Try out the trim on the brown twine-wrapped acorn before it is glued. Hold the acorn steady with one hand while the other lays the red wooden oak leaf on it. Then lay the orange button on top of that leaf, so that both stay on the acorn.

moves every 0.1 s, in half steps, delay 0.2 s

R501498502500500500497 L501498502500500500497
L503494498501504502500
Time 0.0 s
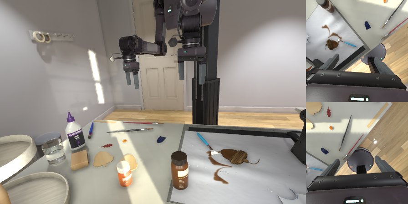C518 R468545457500600500454500589110e511500536 L535534407500600500454500589110e601438387

L510488490505512504500
L518482483507522507500
L522474475510528510497
R501498504500500500497 L527470472511532512500
L526470470512532514497
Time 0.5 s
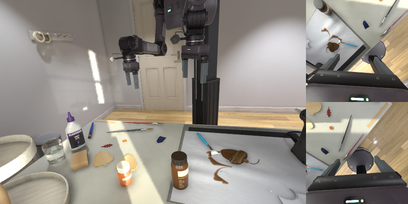C518 R468545456500600500454500589107e511500536 L538531403497600505465494594104e604430387

R501500504500500500497 L525472469510532515500
L525470469508532516500
R501500502498500501497 L524470472508532516500
R501498502 L526470470508532516500
R502498503500500500497 L526470470508532516500
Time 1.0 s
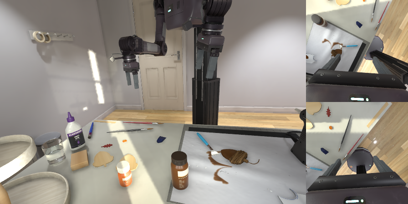C518 R468545457500600500454500589098e511500536 L545523394486598517497482598101e611410394

L526470470507530517500
R499498503500500500497 L526472470506530520500
R499498503 L526470470506530520500
R501498502500500500497 L526470470505530521500
L526470470505530521500
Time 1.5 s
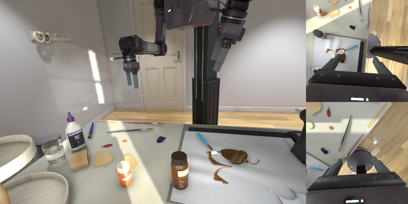C518 R468545457500600500454500589092e511500536 L551515385477593530529477593101e614400399

R501498502500500500497 L526470470505530521500
R501500504 L524470472503528522500
R501500504500500500497 L526470470501528523500
L527468472501528523500
R501498502498500501497 L527468472501526523500
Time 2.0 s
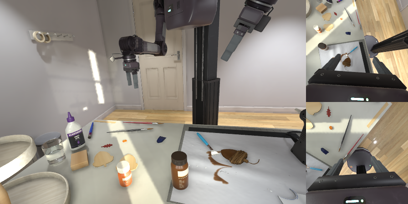C518 R468545457500600500454500589083e511500536 L558507376468585541558483580101e613396401

L526470470502526525500
R501498504500500500497 L522474475501522523500
L517478482501518519500
R501498502500500500497 L512486489500510510500
hold
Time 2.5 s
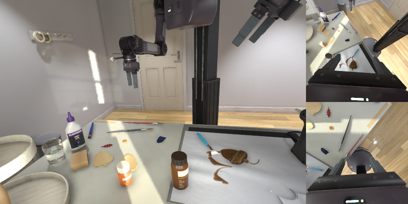C518 R468545457500600500454500589077e511500537 L565500368461577551577497564101e609395399

R501500504499500498497 L501496504498500501500
R501500504 L501496504
R501498502500500500497 L502498503500500500500
R502498499499500503500
R499496491496500505500
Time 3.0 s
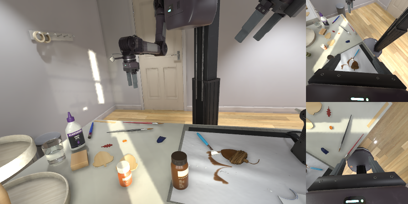C518 R468545457501600500454500589068e511500536 L566498367460576552579500561101e609395399

R497494478493502507500
R497490461488502511500
R500486442481502515500
R503482426475502520497
R505476412470500523500
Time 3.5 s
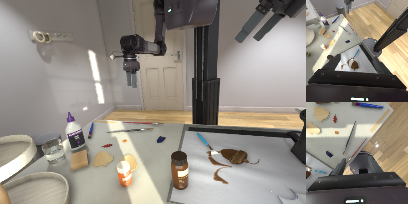C518 R467543449493600493455503589068e510500536 L566499367460576552579500561101e608395398

R508468398465496524500e470488484
R511462388461488524500e462484480
R510456382460476527500e456478474
R505452378463464530500e446470467
R500450382466452532500e437460461
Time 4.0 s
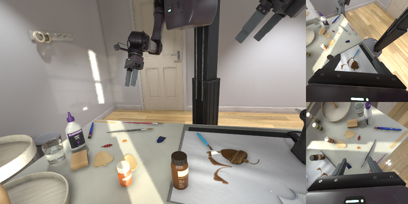C518 R469536421474589463447519583065e503497532 L566499366460576552579500561101e608395398

R500452393472446533500e434450460
R502458410478444532500e434440460
R499466428484442530500e434434460 L501498504
R496472447491442526500e438428462
R486478468497446521500e444424463
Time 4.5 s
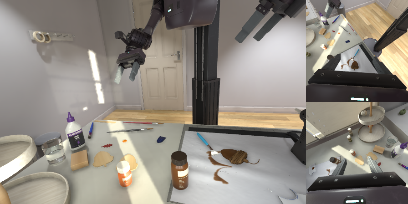C518 R470524392476567429411515544065e486485522 L566499366460576552579500561101e608395399

R474480486501452516500e450420466
R463480503506456513500e459418468
R452476515511462509500e468418471
R445472525513470505500e475420474
R440464533514478503500e480422477
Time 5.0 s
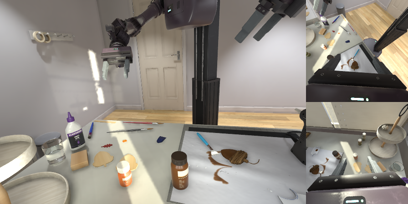C518 R461518386502566425400498496065e469461513 L566499367460576552579500561101e609395399

R441458538513482501500e487428480
R444456538512486499500e493436483
R450454536510492500500e494444485
R456456532509496499500e502452484
R466462528506496498500
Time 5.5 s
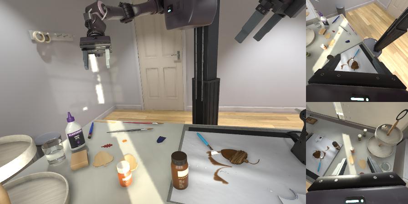C518 R447509394512574433402499481065e464446511 L566499367460576552579500561101e609395399

R476472521504498499500
R487480516
R497490509
hold
hold
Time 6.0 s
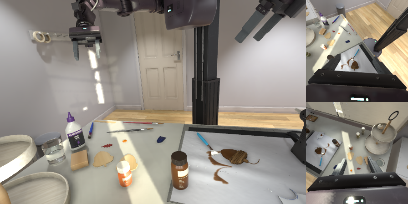C518 R439501398514576437402500479065e462437510 L566499366460576552579500561101e609395399

hold
hold
R504498507
R507496510
hold
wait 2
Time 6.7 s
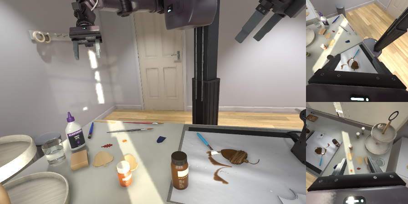C518 R439501399514576437402500479065e461437511 L566499366460576552579500561101e609395399

hold
R503500505 L502500503
R502506506e508502490 L501506504e496512493
R502512506e508510490 L501512504e496520493
R502518506e508520490 L501518504e495528496
R503526505e508528490 L501526504e495534496
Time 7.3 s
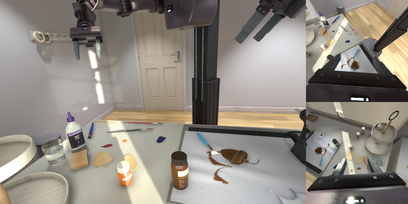C518 R439502399514576437402500479065e462437511 L566499367460576552579500561101e609395398

R503532505e509534489 L501532504e494540495
R503538505e509536489 L502538503e494544492
R503544505e511538488 L502542503e494546492
R503538505e508536487 L502538503e494542495
R503536505e508536490 L501536504e494542495
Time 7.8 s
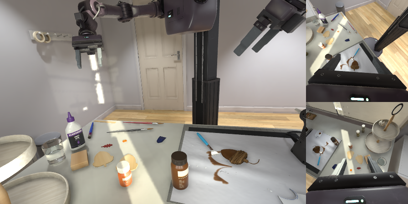C518 R439510399514576437402500479065e462446511 L566508367460576552579500561101e609404398

R502534506e508534490 L501534504e494542495
R502532506e508534490 L501532504e495540496
R502532506e508534490 L502534503e495542496
R503532505e508536490 L501534504e495542496
R503532505e508536490 L499532503e495542496
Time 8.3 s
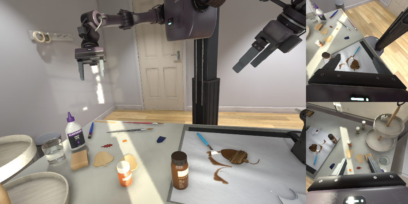C518 R439521399514576437402500479065e462456511 L566519367460576552579500561101e609414398

R503536505e509536489 L502536503e495542496
R503534505e508534490 L502534503e495540496
R503532505e508534490 L501532504e495540496
R502532506e508534490 L501532504e495540496
R502532506e508532490 L501532504e495540496
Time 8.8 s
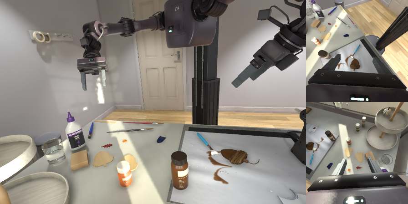C518 R439531399514576437402500479065e462466511 L566529367460576552579500561101e608424398

R503532505e508532490 L502532503e495540496
R503530505e508532490 L501530502e495538496
R503530505e508532490 L499530503e495538496
R501532504500500500500e509532489 L501532504e495540496
R501536504e509536489 L501534504e495542496
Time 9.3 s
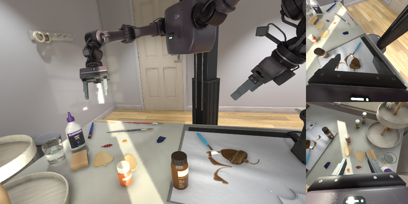C518 R439541399514576437402500479065e462475511 L566538366460576552579500561101e609434398

R503536505e508538490 L502536503e495542496
R503536505e506538491 L502536503e495542496
R503536505e506538491 L501536504e495544496
R502536503e506538491 L501536504e495544496
R502538503e506540491 L501538502e497546495
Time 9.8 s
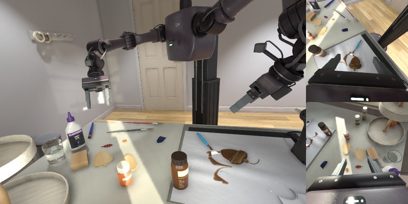C518 R439551399514577437402500478065e462486511 L566549367460576552579500561101e608444398

R503540505e508542490 L501540502e496548493
R503534505e506538491 L499534503e497542495
R503534505e506536491 L501534504e495540496
R501534504e506536491 L501534504e495540496
R501538504e506538491 L502536503e495544496
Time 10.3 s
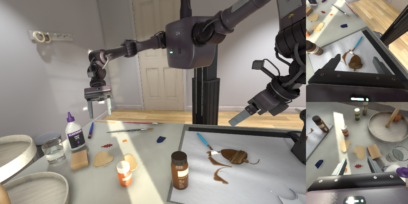C518 R439562399514577437402500478065e462497511 L566559366460576552579500561101e609455398

R502540503e506540491 L502540503e497546495
R503538505e506540491 L501540502e497546495
R502534503e506538491 L499536503e497542495
R501534504e506538491 L501534504e495542496
R502536506e506540491 L501536504e495542496
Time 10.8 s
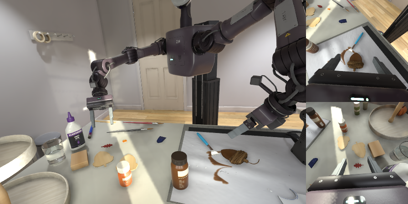C518 R439573399514577437402500478065e462507511 L566570367460576552579500561101e608466398

R503538505e506538491 L501536502e497542495
R502536503e506536491 L501534502e497542495
R502532503e506536491 L502534503e495542496
R501530504e504536492 L501530504e496538498
R501526504e504532495 L501524504e496536501
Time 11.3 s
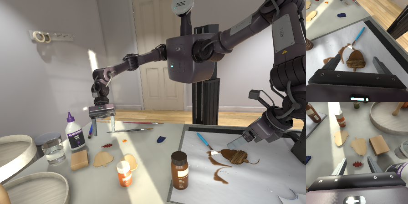C518 R439583399514577437402500478065e462518511 L566581367460576552579500561101e608476398

R502518503e503524493 L499518503e496528498
R503510505e504514492 L501510502e495518496
hold
hold
hold
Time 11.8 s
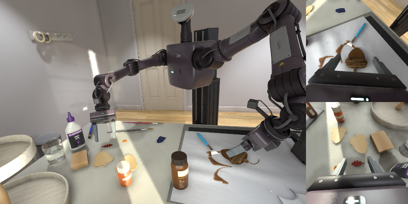C518 R439589399514577437402500478065e462525511 L566587367460576552579500561101e608483399

hold
L499514503
L499530503500502500500
L499534503
L501530502
L501518502
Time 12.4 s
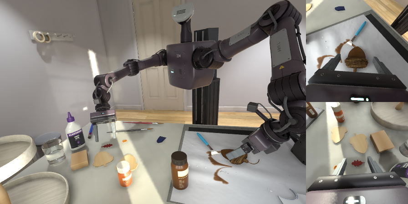C518 R439590399514577437402500478065e462525511 L566590367460576552580500561101e608485397

L501508502
L501502504
L501500504
hold
hold
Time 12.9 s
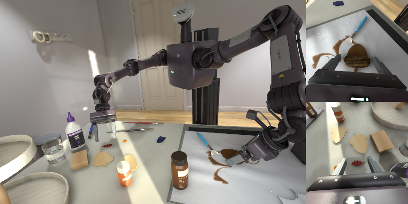C518 R439590399514577437402500479065e462525511 L566595366461576552580500560101e607489395

hold
hold
L501498504
L502496506
hold
R502498503
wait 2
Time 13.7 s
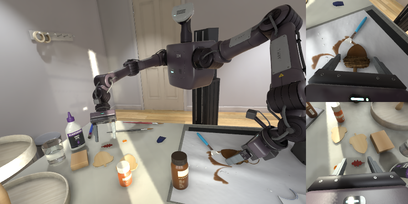C518 R439590399514577437402500479065e462525511 L566595367461576552580500560101e608488395

L499498503500502500493
hold
hold
L502498503498500501493
L502498503498500501493
L501498502500500500493
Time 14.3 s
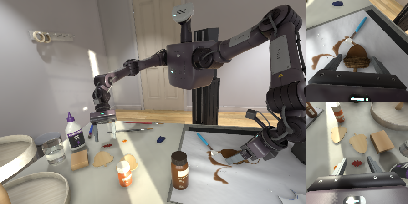C518 R439590399514577437402500479065e462525511 L565595367461576553580500560094e607488395

L501498502500500500493
hold
L501498504500500500493
hold
hold
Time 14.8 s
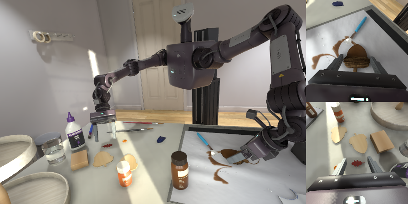C518 R439590399514577437402500479065e462525511 L566595367461576553580500560084e607488395

hold
L501490502
L501480502
L501466504
L501460504
L502474503
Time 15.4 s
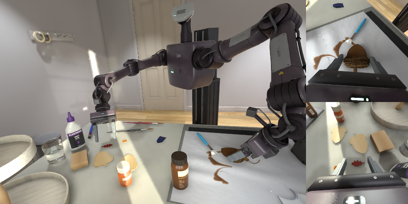C518 R439590399514577437402500478065e462525511 L566591367461576553580500560084e608486397

L501490502
hold
hold
hold
hold
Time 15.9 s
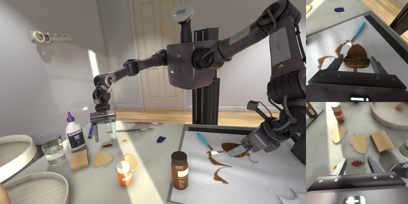C518 R439590399514577437402500479065e462525511 L566588367461575553580500560084e608484398

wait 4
L494480509
L487462516
L472452533
L454456553
L442472564500502500500
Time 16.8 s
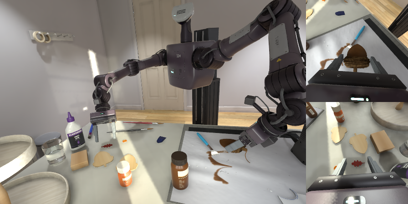C518 R439590399514577437402500478065e462525511 L563583369461576552580500560084e609481400

L436488570
L435498571501502502500
L432500570501504502500
L433498572
L433498572500502500500
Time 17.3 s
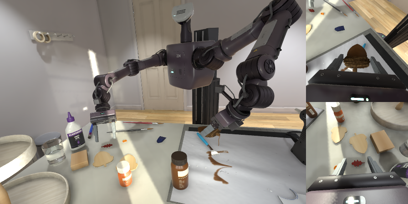C518 R439590399514577437402500478065e462525511 L546579387462575553581500558084e615479405

L435498571498502501500
L435500571
L435500571500502500500
L435504571
L436516570501502502500
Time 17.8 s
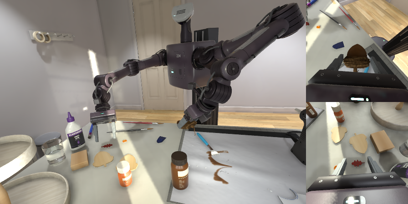C518 R439590399514577437402500479065e462525511 L528579406463576554582500557084e616486402

R502500503 L440528568
R501512502 L446546559
R499526498 L454558550
R500530500 L467554537
R501526502 L479542526
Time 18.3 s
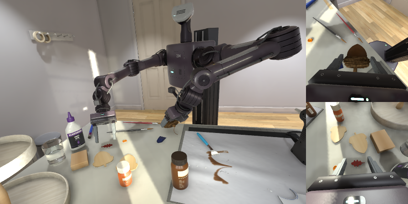C518 R439592399514577437402500478065e462526510 L511587423464575555583500555084e609504391

R502516503 L490526514
R503508505 L497512507
hold
hold
R502502506
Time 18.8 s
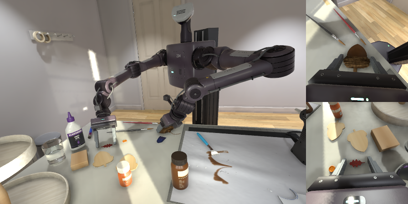C518 R439597398514576437402500479065e465528508 L507596428463575555583500556084e604518387

R502500506
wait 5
R502496506
R502494506
R502496506 L501500502499500498500
R503502505
hold
hold
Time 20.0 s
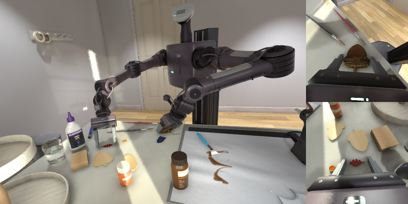C518 R439596399514577437402500479065e464528508 L507596428463575555583500555084e604518387

R502500503500500500497
hold
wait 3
R502500503500498500497
hold
R504500502500500500497
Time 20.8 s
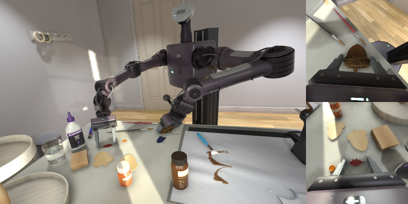C518 R439597399514576437402500479062e464528508 L507596428464575555583500555084e604518387

hold
R502500503500500500497
hold
R504500502500500500497
hold
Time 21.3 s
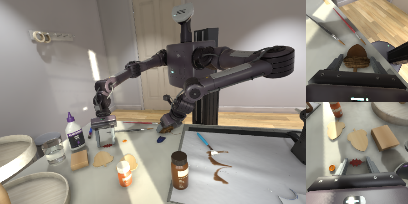C518 R439597399514577437402500478054e465528508 L507596428464575555583500555084e604518387

R504500502500500500497
hold
R502500503500500500497
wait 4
R502492503
R503478508
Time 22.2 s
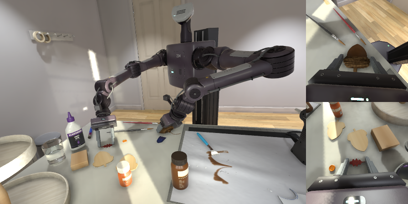C518 R439597399514577437402500478050e465528508 L507596428464575555583500555084e604518387

R508448516498498501500
R520428525500496500500
R546436536500492500500
R572460546500488500500
R584478549502486499500e472502555
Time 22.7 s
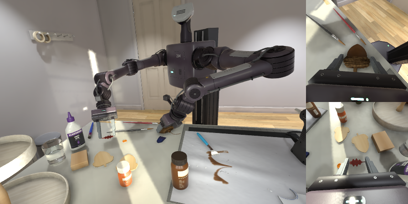C518 R442585402515577438403500476050e459525514 L507596428464575555583500555084e604518387

R590488548502486499500e479500543
R592492546501484502500e485508539
R593492548500484500500e488510532
R591492549501484497500e491512530
R590492548499484498500e494514526
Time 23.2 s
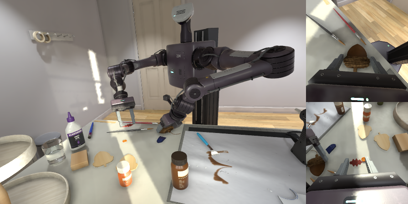C518 R466580415522577441407499464050e451526530 L507596428464575555583500555084e604518387

R589492546500486500500e496512522
R592494546500486500500e497508514
R591496542499484498500
R590506536499484498500
R578526512499490498500
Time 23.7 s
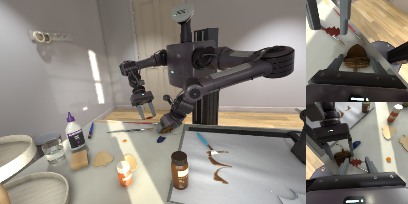C518 R491579427531577444413499451050e450528537 L507596428464575555583500555084e604518387

R566546487500494500500
R545548477500496500500
R524536479
R510520490
R502504499
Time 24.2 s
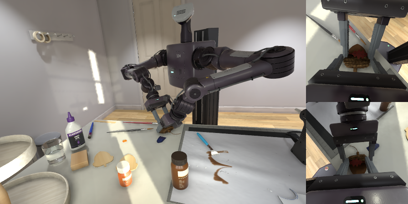C518 R508588427535577446417500445050e452535532 L507596428464575555583500555084e604519387

hold
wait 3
R500498500
R497498499
hold
hold
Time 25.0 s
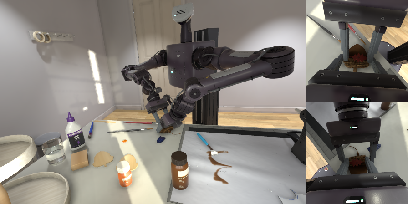C518 R508590426535577446417500445050e453536531 L507596428464575555583500555084e604519387

hold
R503506498
R505512497
R506516498
R504514499
R503508501
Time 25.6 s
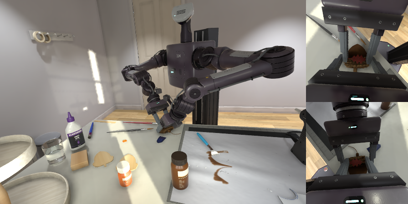C518 R508591425535577446417500445050e454537530 L507596428464575555583500555084e604519387

R501504502
hold
hold
R499502503500500500506
hold
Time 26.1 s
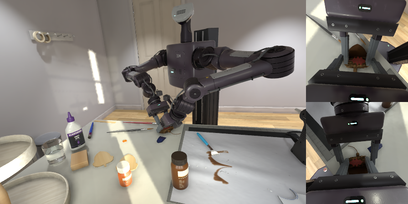C518 R509593424536576446417500445050e454538530 L507596428464575555583500555084e604518387

hold
hold
R502502503
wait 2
R498492508
R493478514e492480506
R473450521
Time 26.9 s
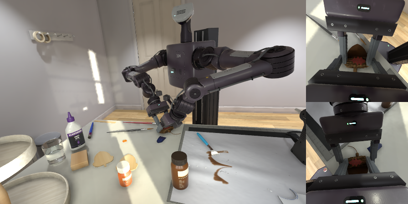C518 R509593424536576446417500445056e454538530 L507596428464575555583500555084e604518387

R454434524503502501500
R431452501504504502500
R412482470504506502500
R405500453504508502500
R406508450504508502500
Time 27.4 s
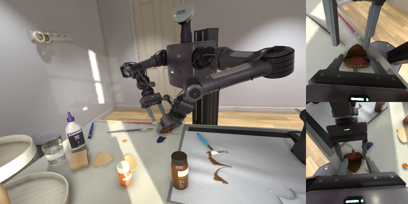C518 R496582426533578447415500447056e451530533 L507596428464576554583500555084e604519387

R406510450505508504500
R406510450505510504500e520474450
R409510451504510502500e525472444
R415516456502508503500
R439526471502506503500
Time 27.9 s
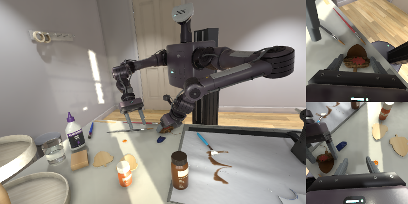C518 R470585412528581448411501454056e455524521 L507596428464575555583500555084e604519387

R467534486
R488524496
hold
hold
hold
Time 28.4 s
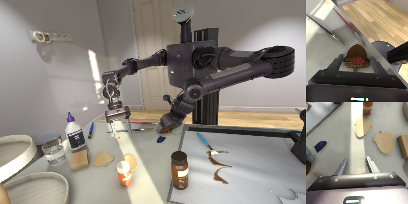C518 R458591406525582449410500456056e459524514 L507596428464575555583500555084e604518387

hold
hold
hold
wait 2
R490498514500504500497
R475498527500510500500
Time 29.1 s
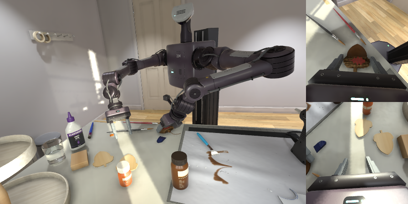C518 R458591406525582448410500457056e459524514 L507596428464575555583500555084e604518387

R456498542500514500500
R445498551500518500500
R441498555500518500497
R444502553500518500500
R458508538500514500497
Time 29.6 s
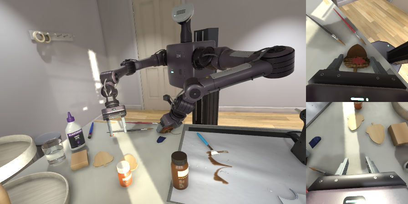C518 R449591414519582446406500466053e454526523 L507596428464575555583500555084e604518387

R475514524500508500500
R489510512500504500497
hold
R501500502498500501497
hold
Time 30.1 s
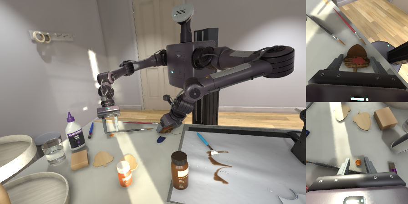C518 R439593422513582445403500477045e451528532 L507596428464575555583500555084e604518387

R502498503500500500497
hold
R501498502
R500504500
R497510499
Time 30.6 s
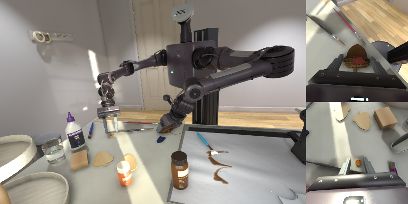C518 R439593422513582444403500477039e451528533 L507596428464575555583500555084e604518387

R497512499
R500512500500500500497
R501508502500500500497
R501504502
hold
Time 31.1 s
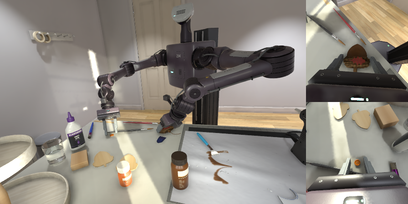C518 R439596422513582445403500477039e451529531 L507596428464575555583500555084e604518387

hold
hold
hold
R501498502500500500497
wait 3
R499498503498500501497
hold
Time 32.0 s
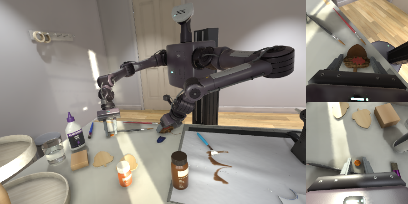C518 R439597421513582445403500477033e452529531 L507596428464575555583500555084e604518387

R499500503500500500497
R501498502
R502498503500500500497
hold
R501500502500500500497
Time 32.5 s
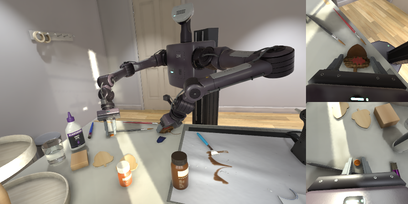C518 R439597422513582444403500477027e452529531 L507596428464575555583500555084e604518387

hold
R501498502500500500497
hold
R501498502500500500497
hold
hold
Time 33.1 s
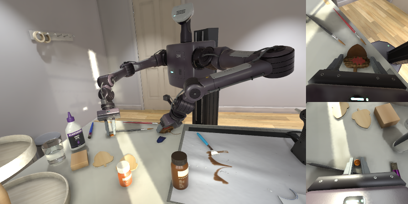C518 R439597421513582445403500477020e452529531 L507596428464575555583500555084e604518387

hold
R501490504
R503478505
R521456505500496500500
R542440505500492500500e494470509
R569452509500490500500
R590474512500488500500
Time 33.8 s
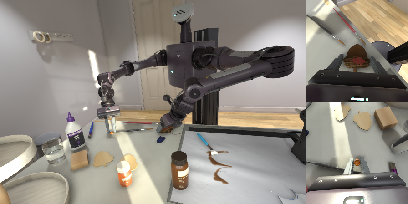C518 R441592422514582445403500475020e451527532 L507596428464575555583500555084e604518387

R600488512500486500500
R601490514500484500500
R599492515502484499500
R599492515502486499500e503502493
R601492514500486500500e503500491
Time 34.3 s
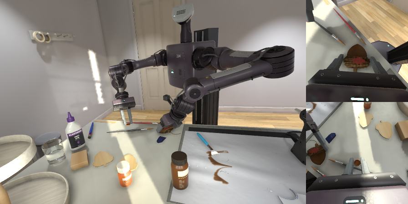C518 R464584424520582447407499464020e450526536 L507596428464575555583500555084e604518387

R600490512499484498500e504500485
R600492512499484498500
R597494511500486500500
R593508505499488498500
R583522494499488498500
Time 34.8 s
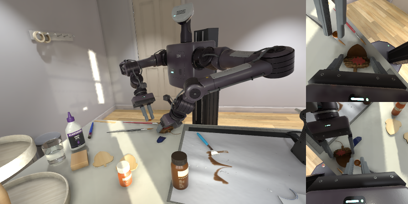C518 R494582428528582451413500450020e451527531 L507596428464575555583500555084e604519387

R555532489
R527532486
R510520490
hold
R499500503
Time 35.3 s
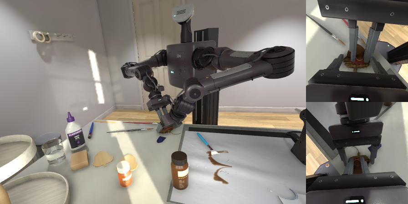C518 R510588426532582453417500445020e454532525 L507596428464575555583500555084e604519387

hold
R499500503
R500508500
R500514500
R503514501
R501508502
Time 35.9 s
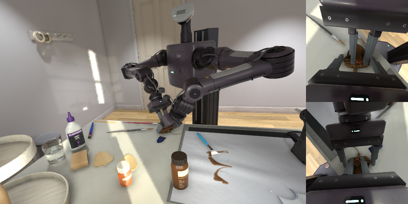C518 R510590425532582453417500445020e455532524 L507596428464575555583500555084e604519387

R501502502
hold
R501500502
hold
R501500502498500501510
hold
R499500503500500500500
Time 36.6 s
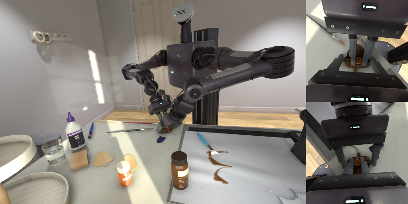C518 R510592425532582452417500445020e455534524 L507596428464575555583500555084e604519387

hold
hold
hold
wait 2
R499490506
R497478509
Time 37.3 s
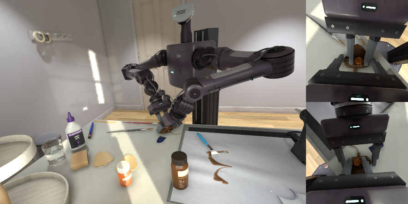C518 R510593425532582452417500445030e455534525 L507596428464575555583500555084e604519387

R489452519
R483428528e483460521
R480416535
R479418536
R481434530
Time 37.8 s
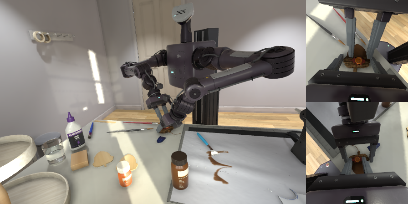C518 R507581429531582452417500445030e452526530 L507596428464575555583500555084e604519387

R487454521
R496476512
hold
hold
hold
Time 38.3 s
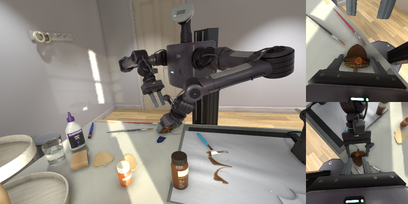C518 R503568435532582452417500445030e450522534 L507596428464575555583500555084e604519387

hold
L501496502
L501490502
L501476502
R499498503 L503464501
L512452492
L522446483
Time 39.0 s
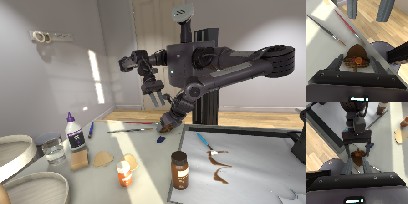C518 R503568435532582452417500445030e450522534 L507594428464576555583500555084e604517387

L535450469
L546462457
L551474451
L552484448
L553490447
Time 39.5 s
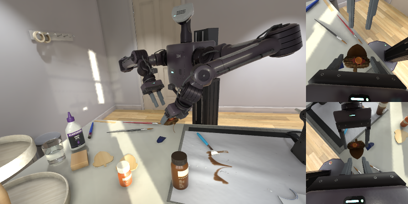C518 R503568435532582452417500445030e450522534 L514581420464576554583500556084e611499393

L555492449
L555496449500498500500
L553498447
L553498447500498500500
L555498449
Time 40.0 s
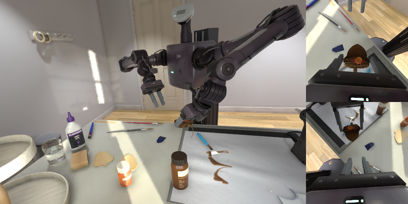C518 R503568435532582452417500445030e450522534 L528579405463575554583500556084e616487402

L555498449499498498500e490476507
L555498449
L555498449
L553498447500498500500
L553498447
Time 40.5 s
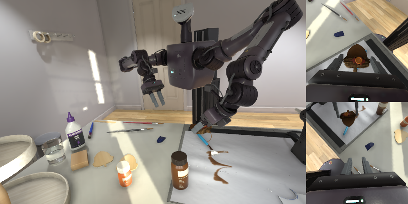C518 R503568435532582452417500445030e450521534 L543578390462576554582500558084e615480405

L555498449
L555498449500498500500
L552500448
L551508451500498500500
L547520456
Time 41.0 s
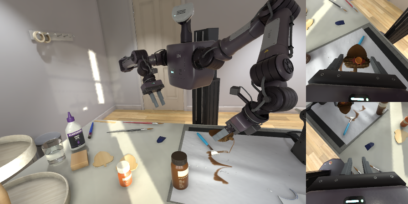C518 R503568435532582452417500445030e450521534 L558578375461575553581500559084e611478404

L526542475
L505560497
L494556509
L493542512497498499500
L494526509
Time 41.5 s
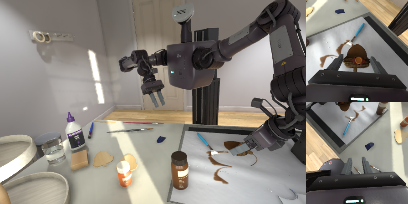C518 R503568435532582452417500445030e450522534 L567587365461575554580500559084e607484397

L497516507
L499508503
L501504502
hold
hold
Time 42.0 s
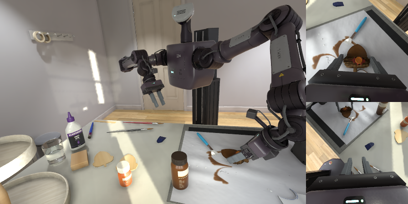C518 R503568435532582452417500445030e450522534 L566595367461576552580500560084e608489395

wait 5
L501498504500500500520
hold
hold
hold
hold
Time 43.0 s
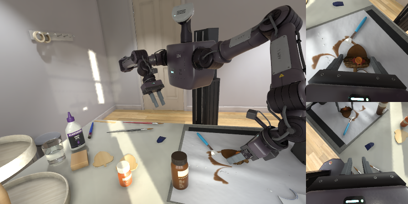C518 R503568435532582452417500445030e450522534 L566595367460575552580500560093e608489395

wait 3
R501498502500500500540 L503492501
R501498502500500500540 L503480498
R502498503500500500540 L507454493
R501500504500500500540 L512428489
R501498504500500500540 L516416484
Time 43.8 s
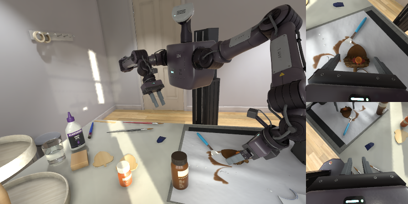C518 R503568435532582452417500445030e450521534 L566593366460575553580500560104e608488396

R499498503500500500538 L515420483
L513436487
R501500502 L510454490
L507476496
L503492501
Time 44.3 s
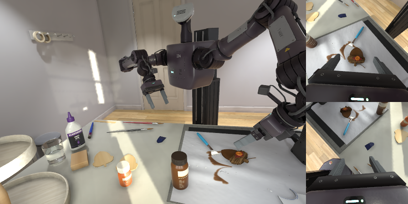C518 R503568435532582453417500445081e450521534 L569574362461576552580500560104e605477401

hold
hold
hold
hold
hold
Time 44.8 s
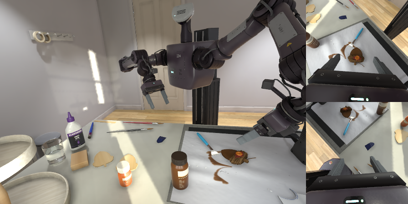C518 R503568435532582453417500445081e450521534 L570571361461575552580500560104e605476401

hold
hold
hold
hold
hold
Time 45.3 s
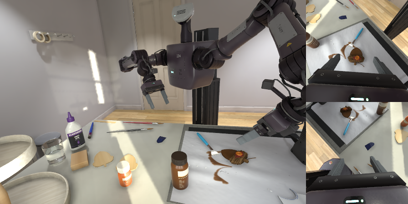C518 R503568435532582453417500445081e450521534 L570571361460575552580500560104e605476401

done
